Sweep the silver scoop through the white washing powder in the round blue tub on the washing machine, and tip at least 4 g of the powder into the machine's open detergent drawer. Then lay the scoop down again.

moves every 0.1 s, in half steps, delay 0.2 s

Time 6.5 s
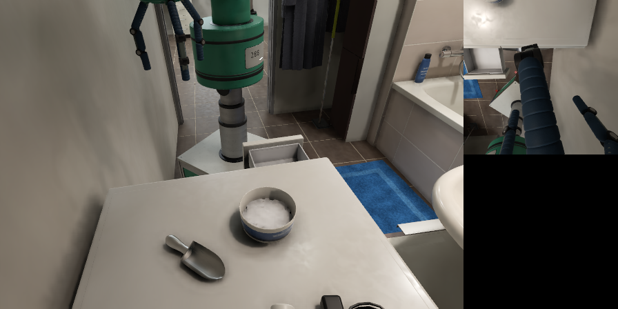C537 R465548398500600500438500422128e482409506

hold
R500502492500502500500
R499506480500506500500
R497516456500510500500
R495526429500516500500
R496538411500522500500
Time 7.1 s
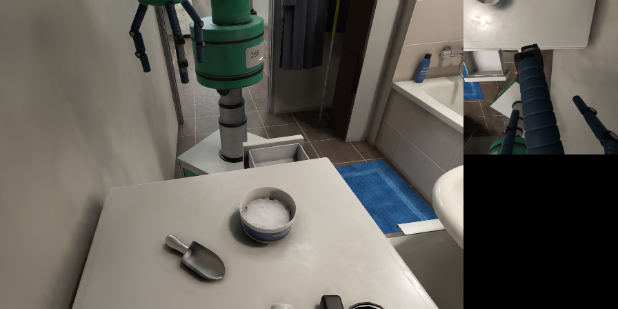C537 R465549395500600500436500423128e482410505

R495548403500524500500
R495552403497524500500
R495558400497524500500
R497564404497524500500
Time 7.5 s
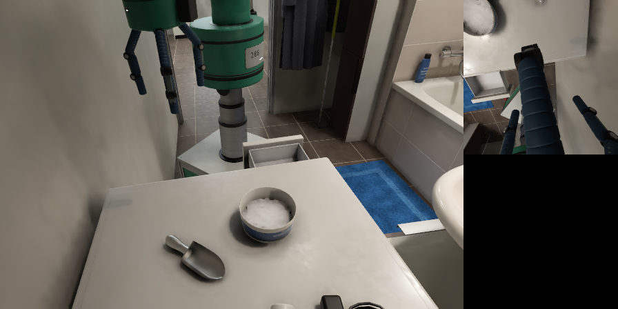C537 R464557377500600501425501434128e481422490

R497566407497522500500
R496570411497522500500
R496574411496520502500
R496580417496520502500
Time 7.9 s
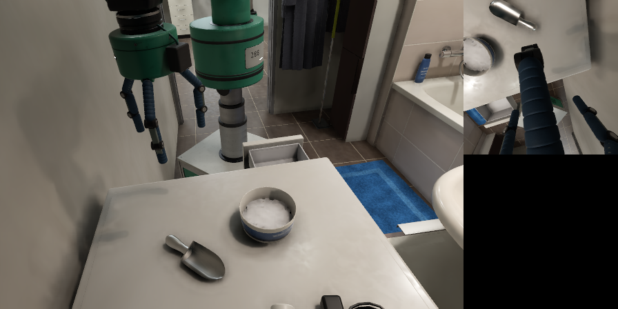C537 R463570357500600502415501448128e479441473

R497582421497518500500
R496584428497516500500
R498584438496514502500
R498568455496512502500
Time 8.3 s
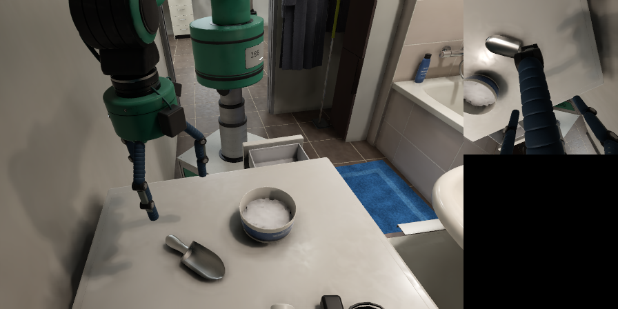C537 R462587340500600502408501460128e478465459

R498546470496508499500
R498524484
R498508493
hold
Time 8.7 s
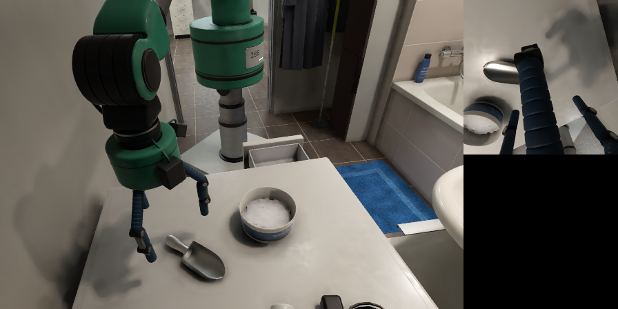C537 R461599331500600501405501468128e477486452

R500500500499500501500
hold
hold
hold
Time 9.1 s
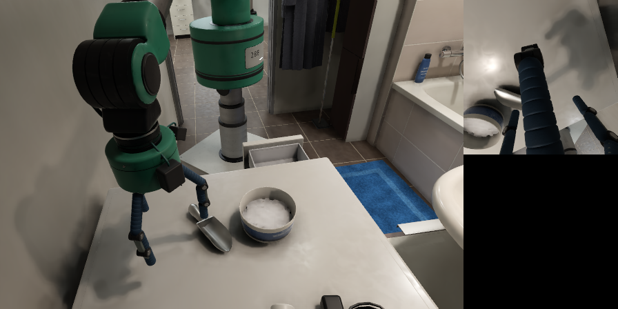C537 R461600331500600500405500468128e477487451

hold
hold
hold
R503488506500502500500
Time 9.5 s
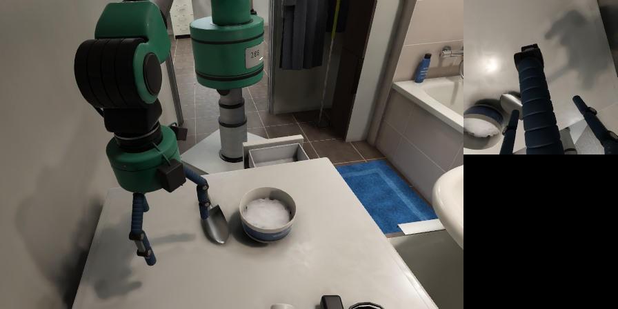C537 R461600331500600500405500468128e477487451

R508474515500508500500
R520458538500518500500
R529452560500526500500
R539456578500534500500
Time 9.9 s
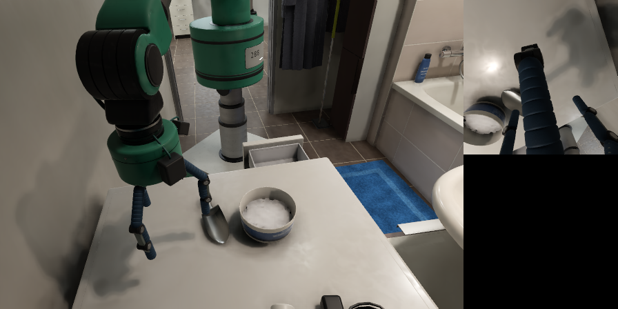C537 R462597333500600500404500471128e478483452

R543468586501538499500
R544498588503538500500
R541522579503534500500
R530530558503526500500
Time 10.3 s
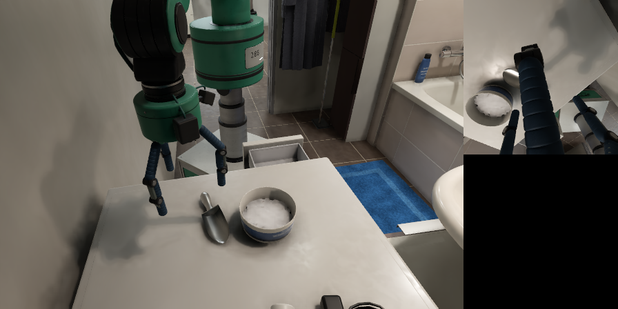C537 R470589349500600499400500496128e481460462

R517524535501516499500
R508512515
hold
R500500500503500500500
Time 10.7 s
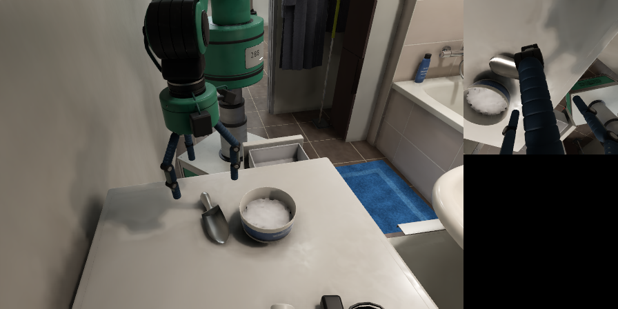C537 R476595360500600499401500513128e485452467

Re498488490
hold
hold
R500508500500502500460
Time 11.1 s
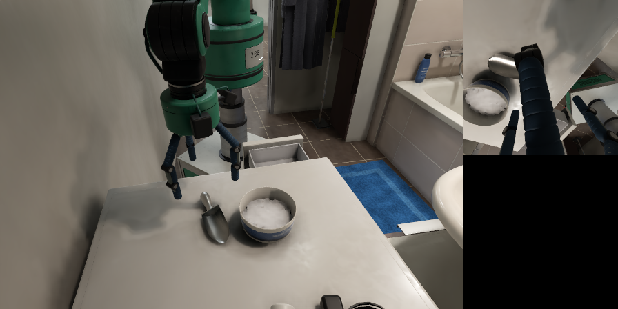C537 R476595360500600500401500513128e485452467

R500522500500502500460
R500542500500502500460
R501552499
R500550497500502500460
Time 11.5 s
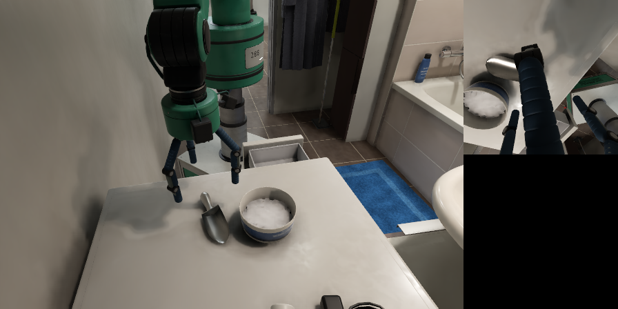C537 R476598360500600501401500514128e485453466

R500542497497502500467
R499532501
R500526503
R500512500500500500500
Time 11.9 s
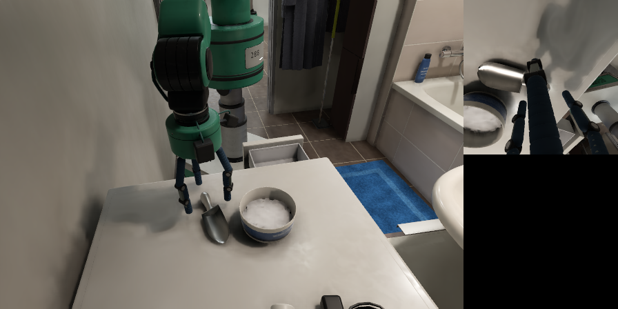C537 R476608359500600500401500515088e485459463

R500504500
hold
R500500500500500500460
R500500500500500500460
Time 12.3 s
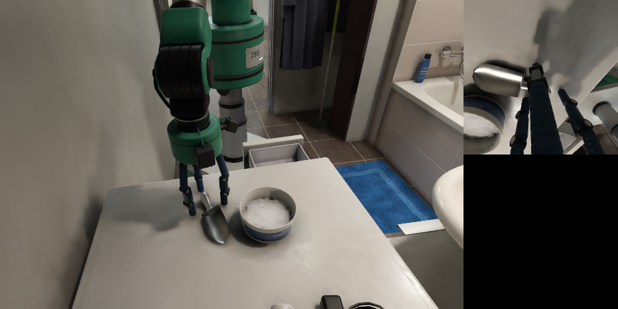C537 R476611359500600500401500515070e484461462

R500498500500500500460
R500498500500500500466
hold
hold
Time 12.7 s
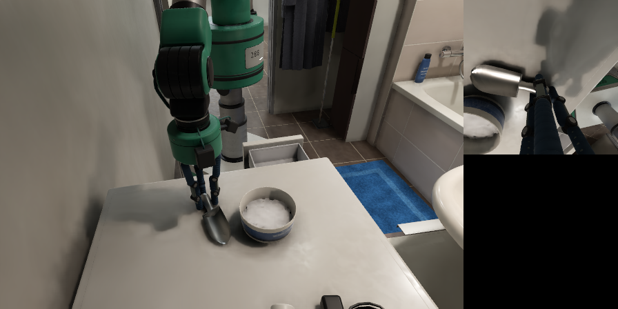C537 R476611359500600500401500515026e484461462

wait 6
R501484501
R506468503501504501500
R519442506506510503500
R531424510511518502500
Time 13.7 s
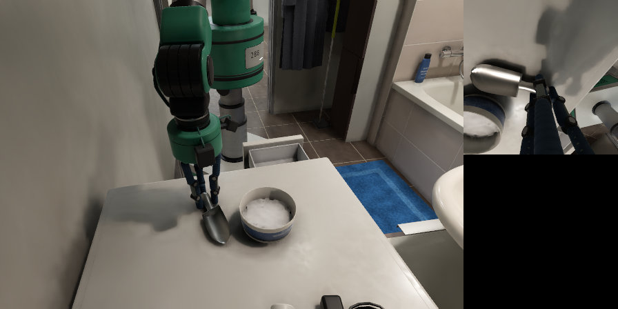C537 R476609359500600500401500515026e484461462

R550412514519530504500
R564414516523540505500
R578424513528548505500
R582432509531550502500
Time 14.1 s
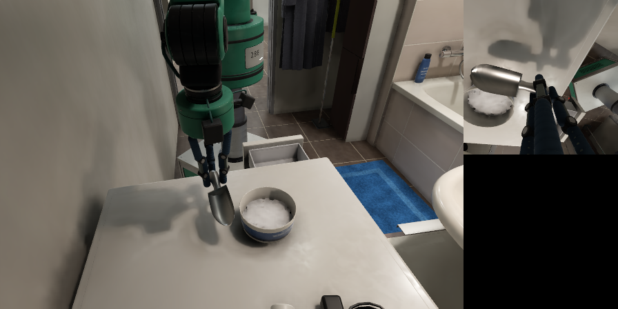C537 R484593362498600509405495531026e489454464

R581440502532550497500
R576448497531550493500
R572456491529552492500
R569462485529552489500
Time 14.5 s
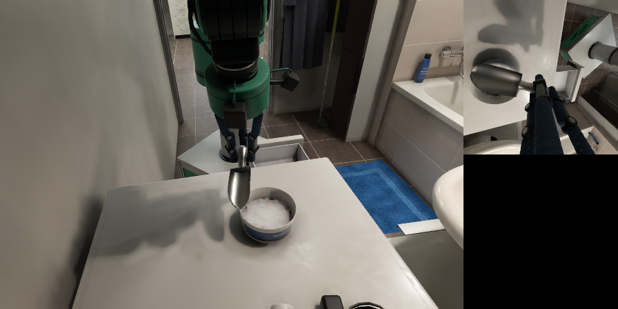C537 R501580363504595530422485560026e496459460

R566468482529552486500
R559474481526552484500
R552478477526552481500
R546478474523552478500
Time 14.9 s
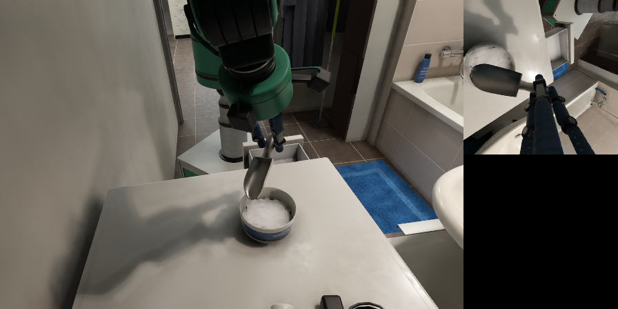C537 R514572360524587543446475581026e496475453

R537482472522552477500
R533482473520552475500
R527488474517552473500
R519492477515552473500
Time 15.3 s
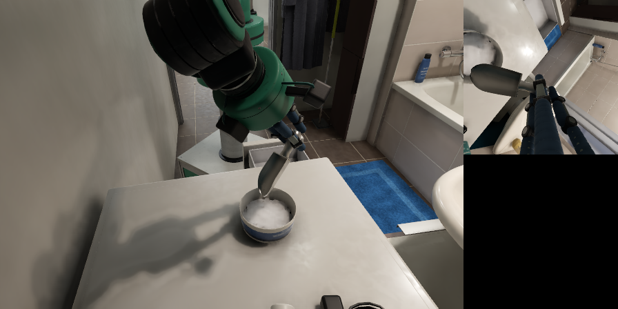C537 R524568354551575542474467591026e491488449

R512496478510550474500
R506500481508546477500
R504502487506534481500
R500500494502522489500
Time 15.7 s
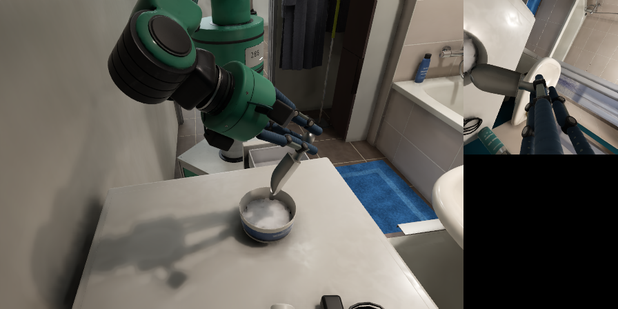C537 R528567350576559527499460592026e483485450

R499502499501510496500
R500498500
hold
hold
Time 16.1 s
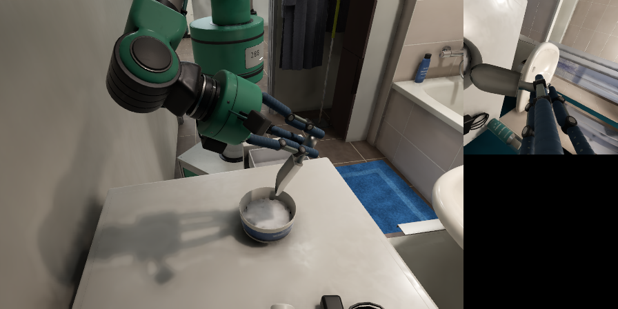C537 R528567348583553517508458590026e480479453

hold
hold
R499514499501500496500
R498528496501500490500
R496552493502502486500
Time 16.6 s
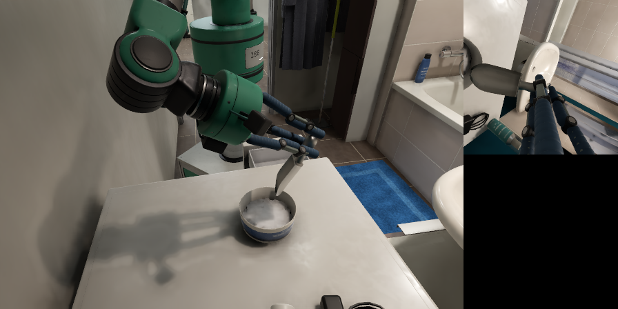C537 R528567348583553517508458590026e480479453

R490560490502502483500
R483558492502500486500
R474548492503500491500
R464524494
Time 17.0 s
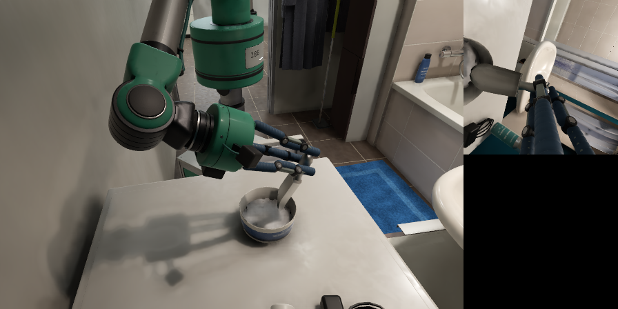C537 R527578347588545518504455589026e478492450

R454510490499502501500
R447502489499500504500
R452500490499500507500
R469506493498500514500
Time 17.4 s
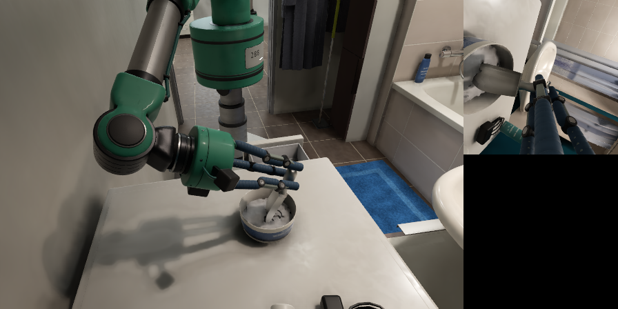C537 R519583345588543518504455589026e473503449

R491506497495500523500
R513510504493500531500
R526516508491500538500
R531520507491500541500
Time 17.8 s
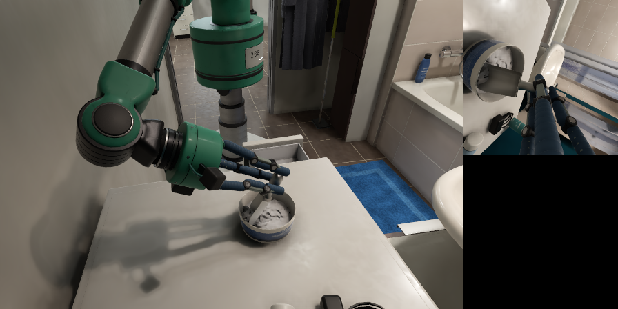C537 R514584344583553517509457590026e471502449

R530520506490500543500
R527524506490500543500
R527526506491500541500
R524526503491500541500
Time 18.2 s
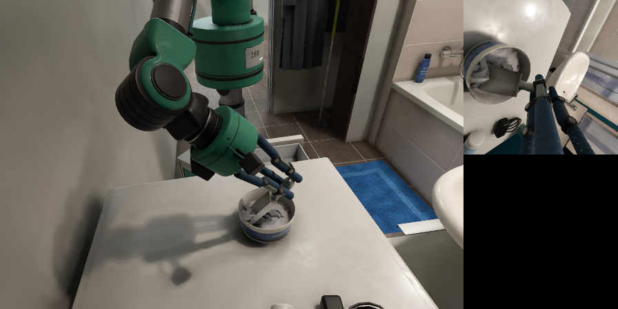C537 R520589345565575513519467592026e481484451

R520526505491500541500
R517516505493500540500
R514508502493500540500
R510502501493500537500
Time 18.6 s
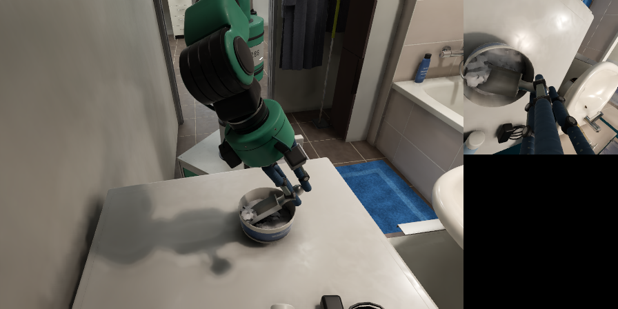C537 R525595346542590508527479594026e493473454

R510500504493500537500
R509500503493500537500
R511502502493500537500
R511496502494500536500
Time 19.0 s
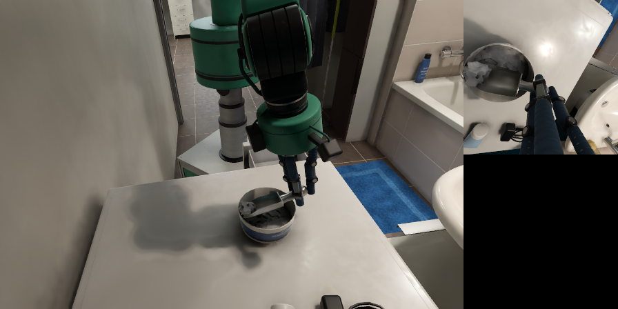C537 R527596347517598503531491595026e503466457

R509486503493500534500
R507482501494500527500
R507482501496500519500
hold
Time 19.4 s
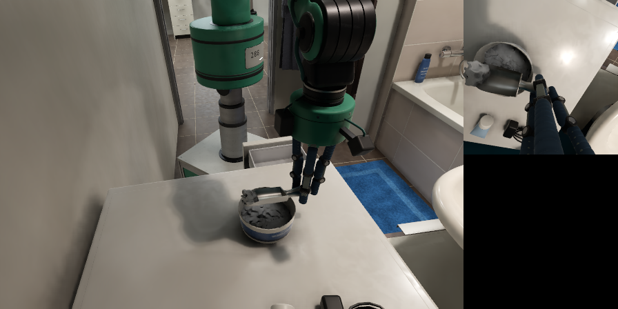C537 R529595347494600498531504595026e514463460

R503494500
hold
hold
hold
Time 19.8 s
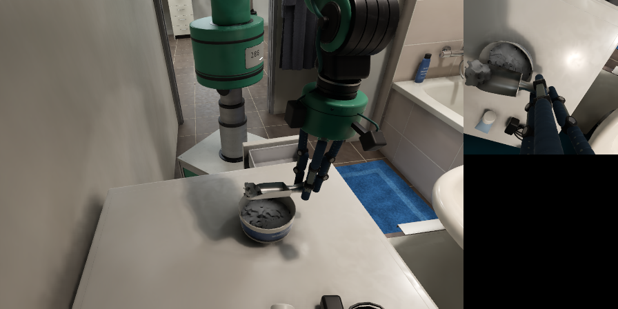C537 R530593347488599498531506595026e517462461

R503498514500498500500
R508496529500494497500
R517492555500490494500
R524490574500486492500
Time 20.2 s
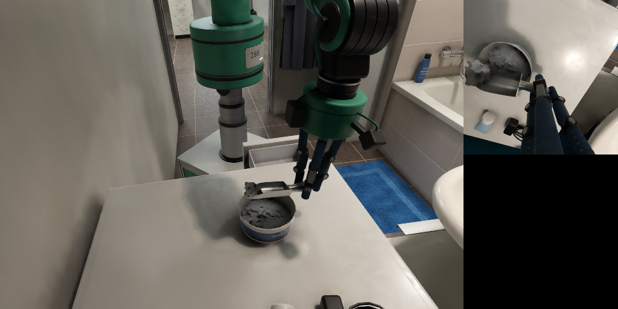C537 R530593349489599498530506595026e517461461

R528490590498484490500
R527486594497484489500
R527488597497484486500
R527488597497482486500
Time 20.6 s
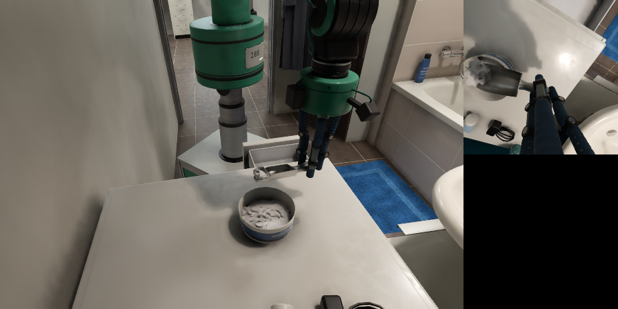C537 R535591364495600494521507598026e518447470

R526490598495482485500
R524490597494482483500
R522492597492482479500
R522494597491482478500
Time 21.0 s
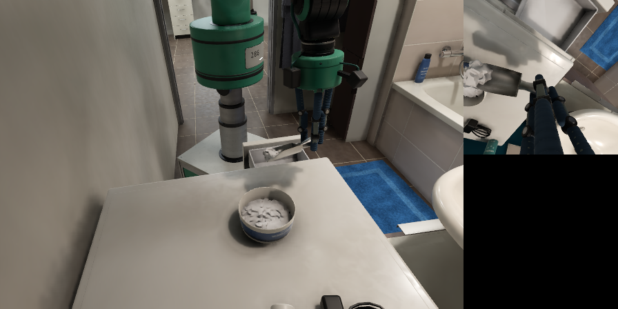C537 R541590385506599490509510599026e516432483

R520502593488482478500
R517508587488484478500e477470545
R512510577488486478500e477480539
R509512566485488478500
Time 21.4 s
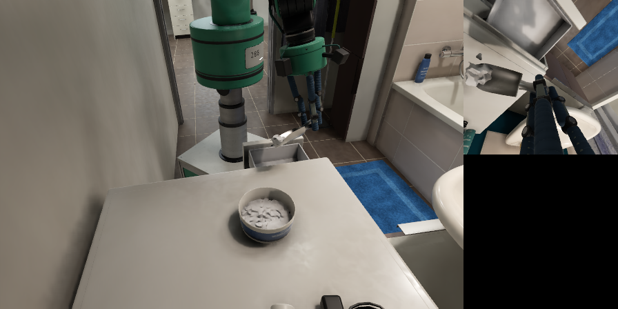C537 R545589404523596483498518598026e513421496

R509514563485488478500
R508514559485488475500
R508516556485490475500e471522534
R505518554482492472500
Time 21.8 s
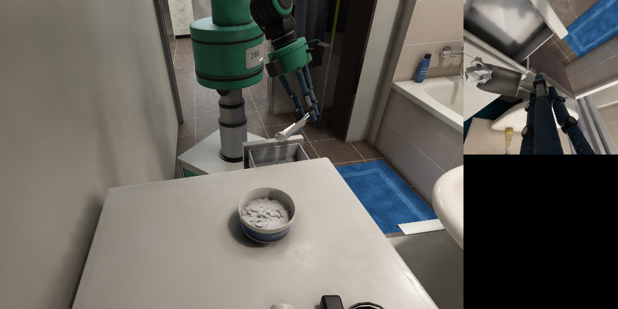C537 R547592419539589476493528596026e508420506

R502516545481492468500
R496516537480494465500
R492514520480498465500
R489512512480500465500e461560483
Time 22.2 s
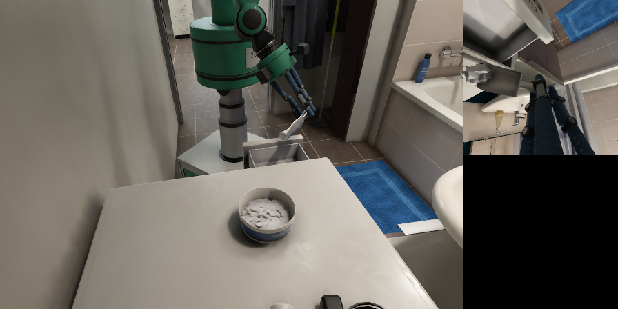C537 R548596430557576469494541591026e501426513

R486510506479500464500
R485512505479500464500
R485510505480500465500
R485510505482500464500
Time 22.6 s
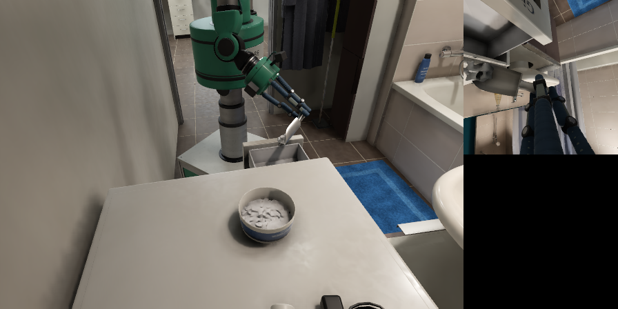C537 R546599432573555461505554584026e494438512

R486512506482500464500
R486512506480502462500
R486510506479502464500
R486510506480500465500
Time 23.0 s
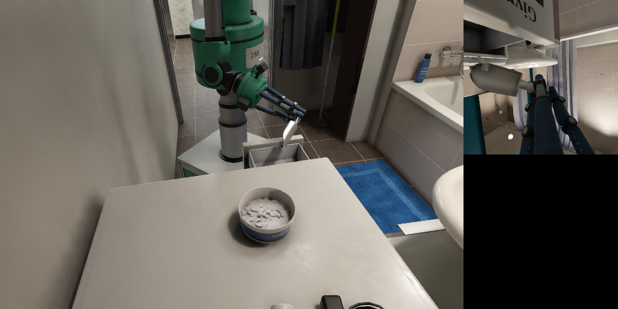C537 R543601434584530455519561577026e486454505

R488510507483500468500
R489508506486500474500
R493506504491502480500
R497502503494502489500
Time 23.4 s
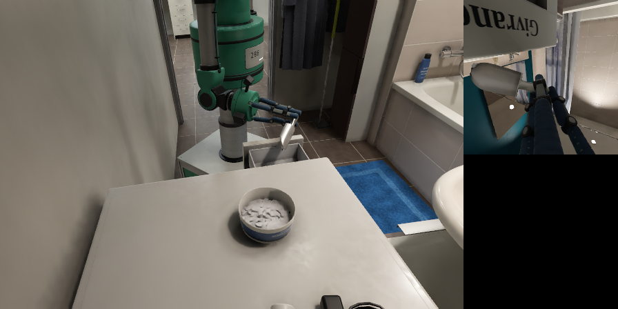C537 R540603435588504453534564569026e480473498

hold
hold
hold
R500500500
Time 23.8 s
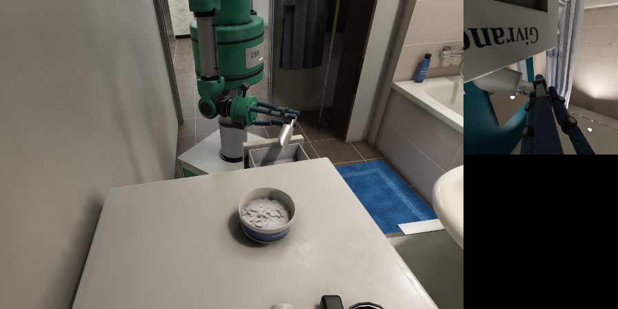C537 R539604435588496452539564566026e479481496

hold
hold
R497490500502494504500
R494480500506490511500
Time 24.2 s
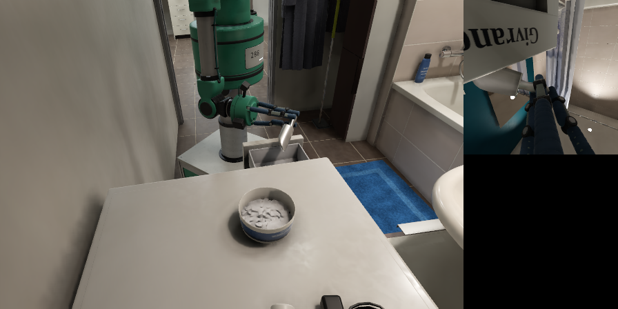C537 R539604435588497452539564566026e479481496

R487466493509482522500
R481456488514474532500
R472450480514466541500e493392531
R467450474513462545500
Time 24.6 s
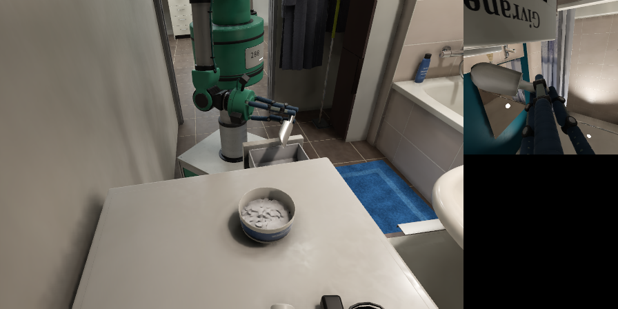C537 R538599435591508460526564572026e477473498

R461454463510462548500
R455462455509464549500
R448466441504464548500
R441468426502464548500
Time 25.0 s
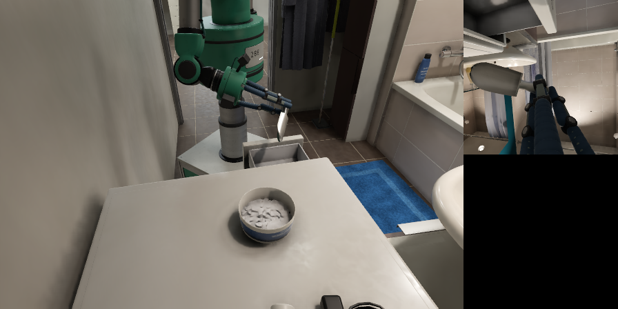C537 R531590429591539485487559580026e477452502

R435474412499466545500
R433478407496468545500
R432486409493470543500
R432490406491470541500
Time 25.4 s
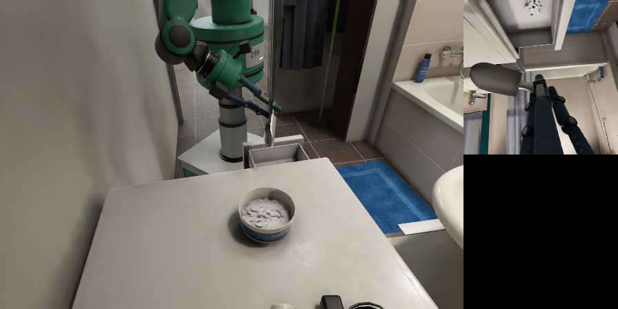C537 R518584414575566507451548572026e478443497

R430500408489468541500
R427508405486468544500
R430518408483468542500
R430524408482470540500
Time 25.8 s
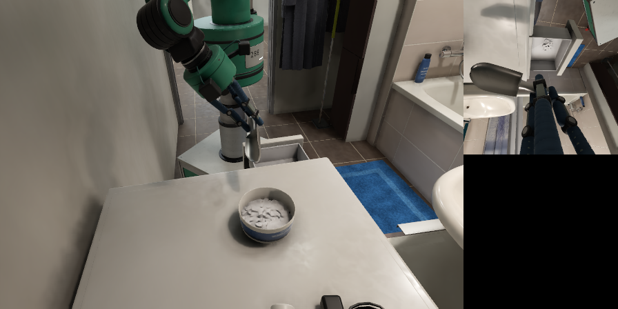C537 R504583395550585517424534556026e481446487

R429532409479470538500
R430536410477470536500
R433542413477472533500
R439544419478476529500
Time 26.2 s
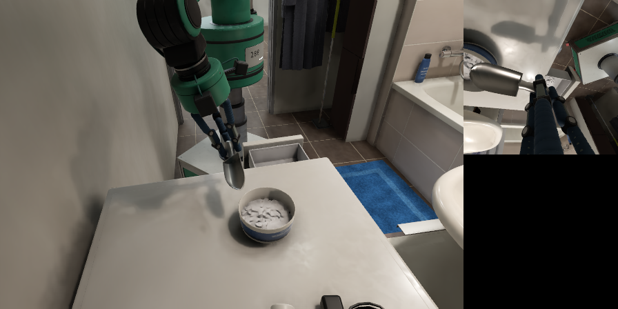C537 R489589376522597514407516534026e483453478

R453544439482480522500
R469540460485486516500
R482540478
R493536490493496504500
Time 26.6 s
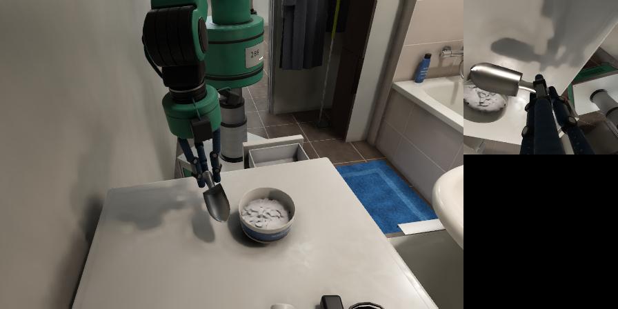C537 R478598362503600504402503518026e485462471

R496536496
R500536497
R500532497
R501524499
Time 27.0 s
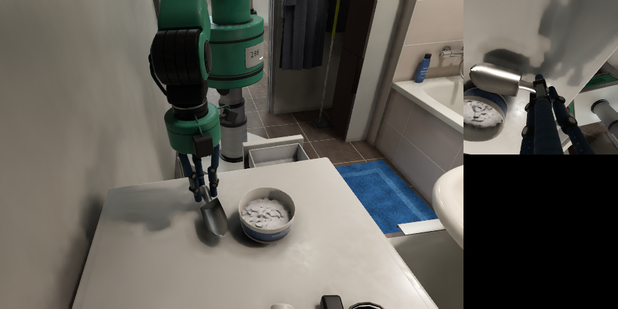C537 R476606360500600500401500515026e485467470

R500512500
hold
hold
hold
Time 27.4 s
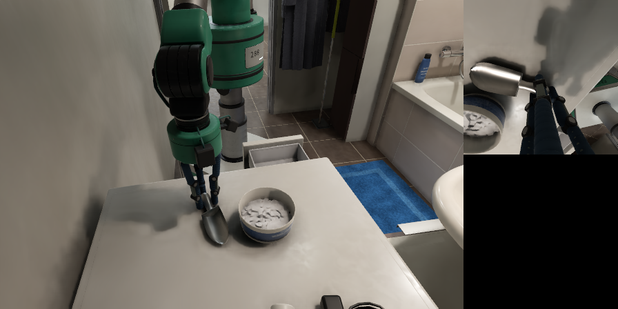C537 R476610359500600500401500515026e485470468

R500500500500500500540
R500500500500500500540
R500498500500500500540
R500498500500500500540
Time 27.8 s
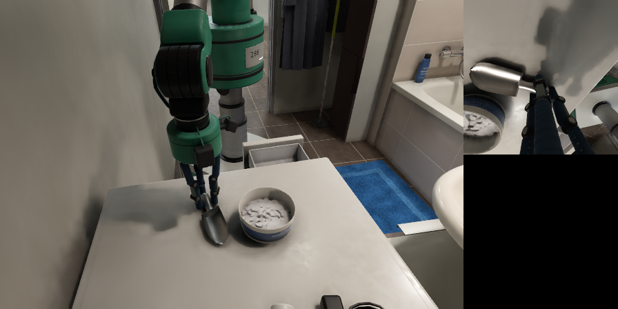C537 R476611359500600500401500515026e485470468

R501498501500500500537
hold
R500500500
Re500510508
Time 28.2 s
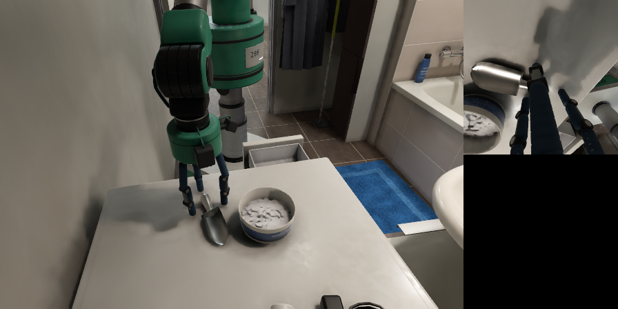C537 R476610359500600500401500515071e485470468

R500490500
R501470501
R500444500e500470514
R499416501e501456523
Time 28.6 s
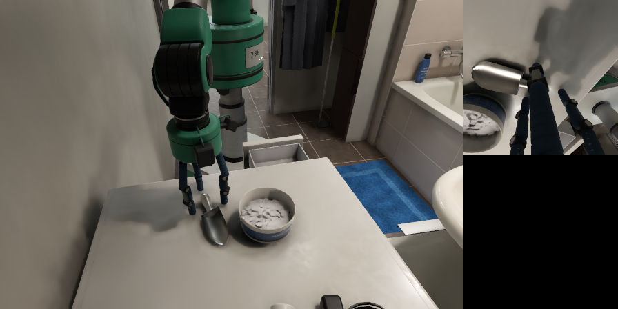C537 R476609359500600500401500515071e485471469

R499394501500500500520e502446527
R500386500
R500402500501500501540
R500428500503500500540
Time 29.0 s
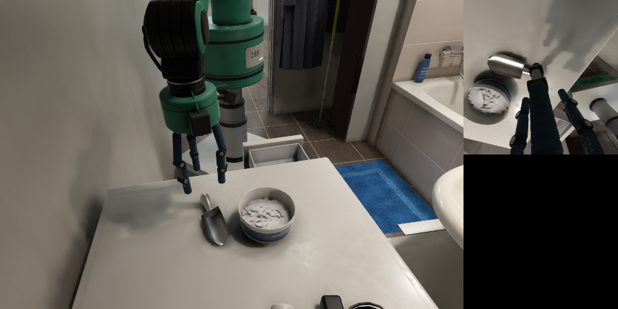C537 R476591360500600499401500515071e485462473

R501460501503500500540
R500484500501500499540
R500494500500500500524
hold
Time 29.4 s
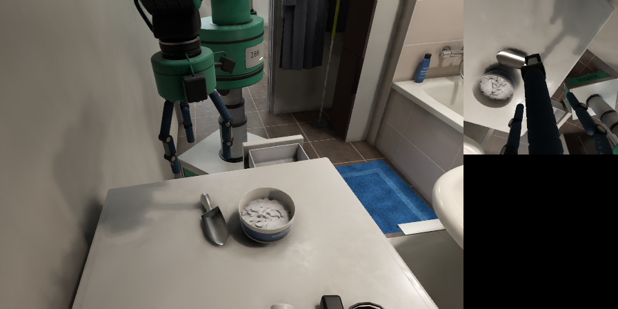C537 R476578359500600500401500515117e486454476

hold
hold
hold
hold
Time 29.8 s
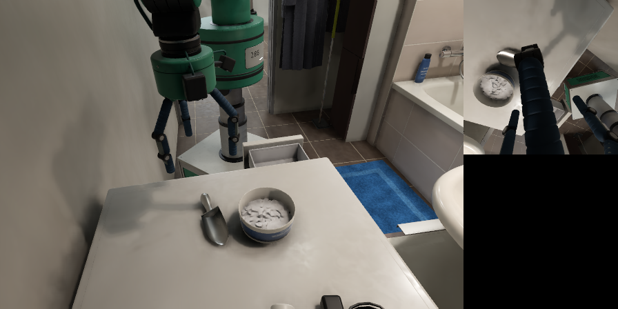C537 R476578359500600500401500515128e486453476

hold
hold
hold
hold
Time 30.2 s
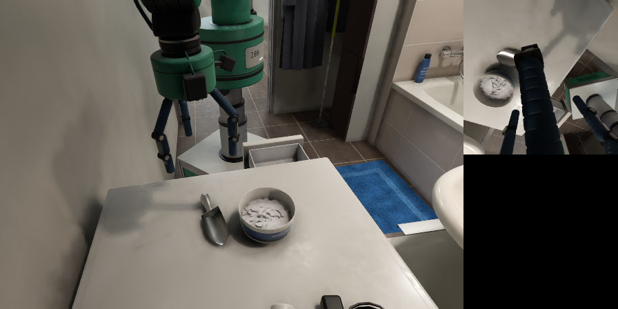C537 R476578359500600500401500515128e486453476

hold
hold
hold
hold
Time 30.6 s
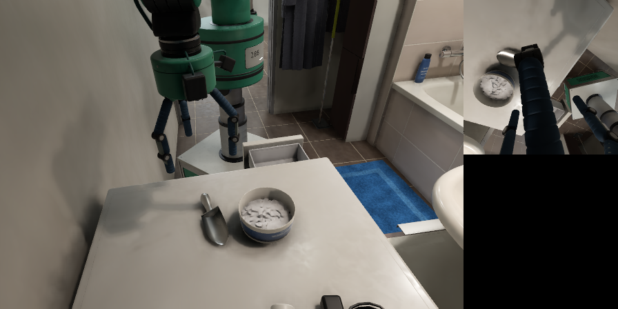C537 R476578359500600500401500515128e486453476

done
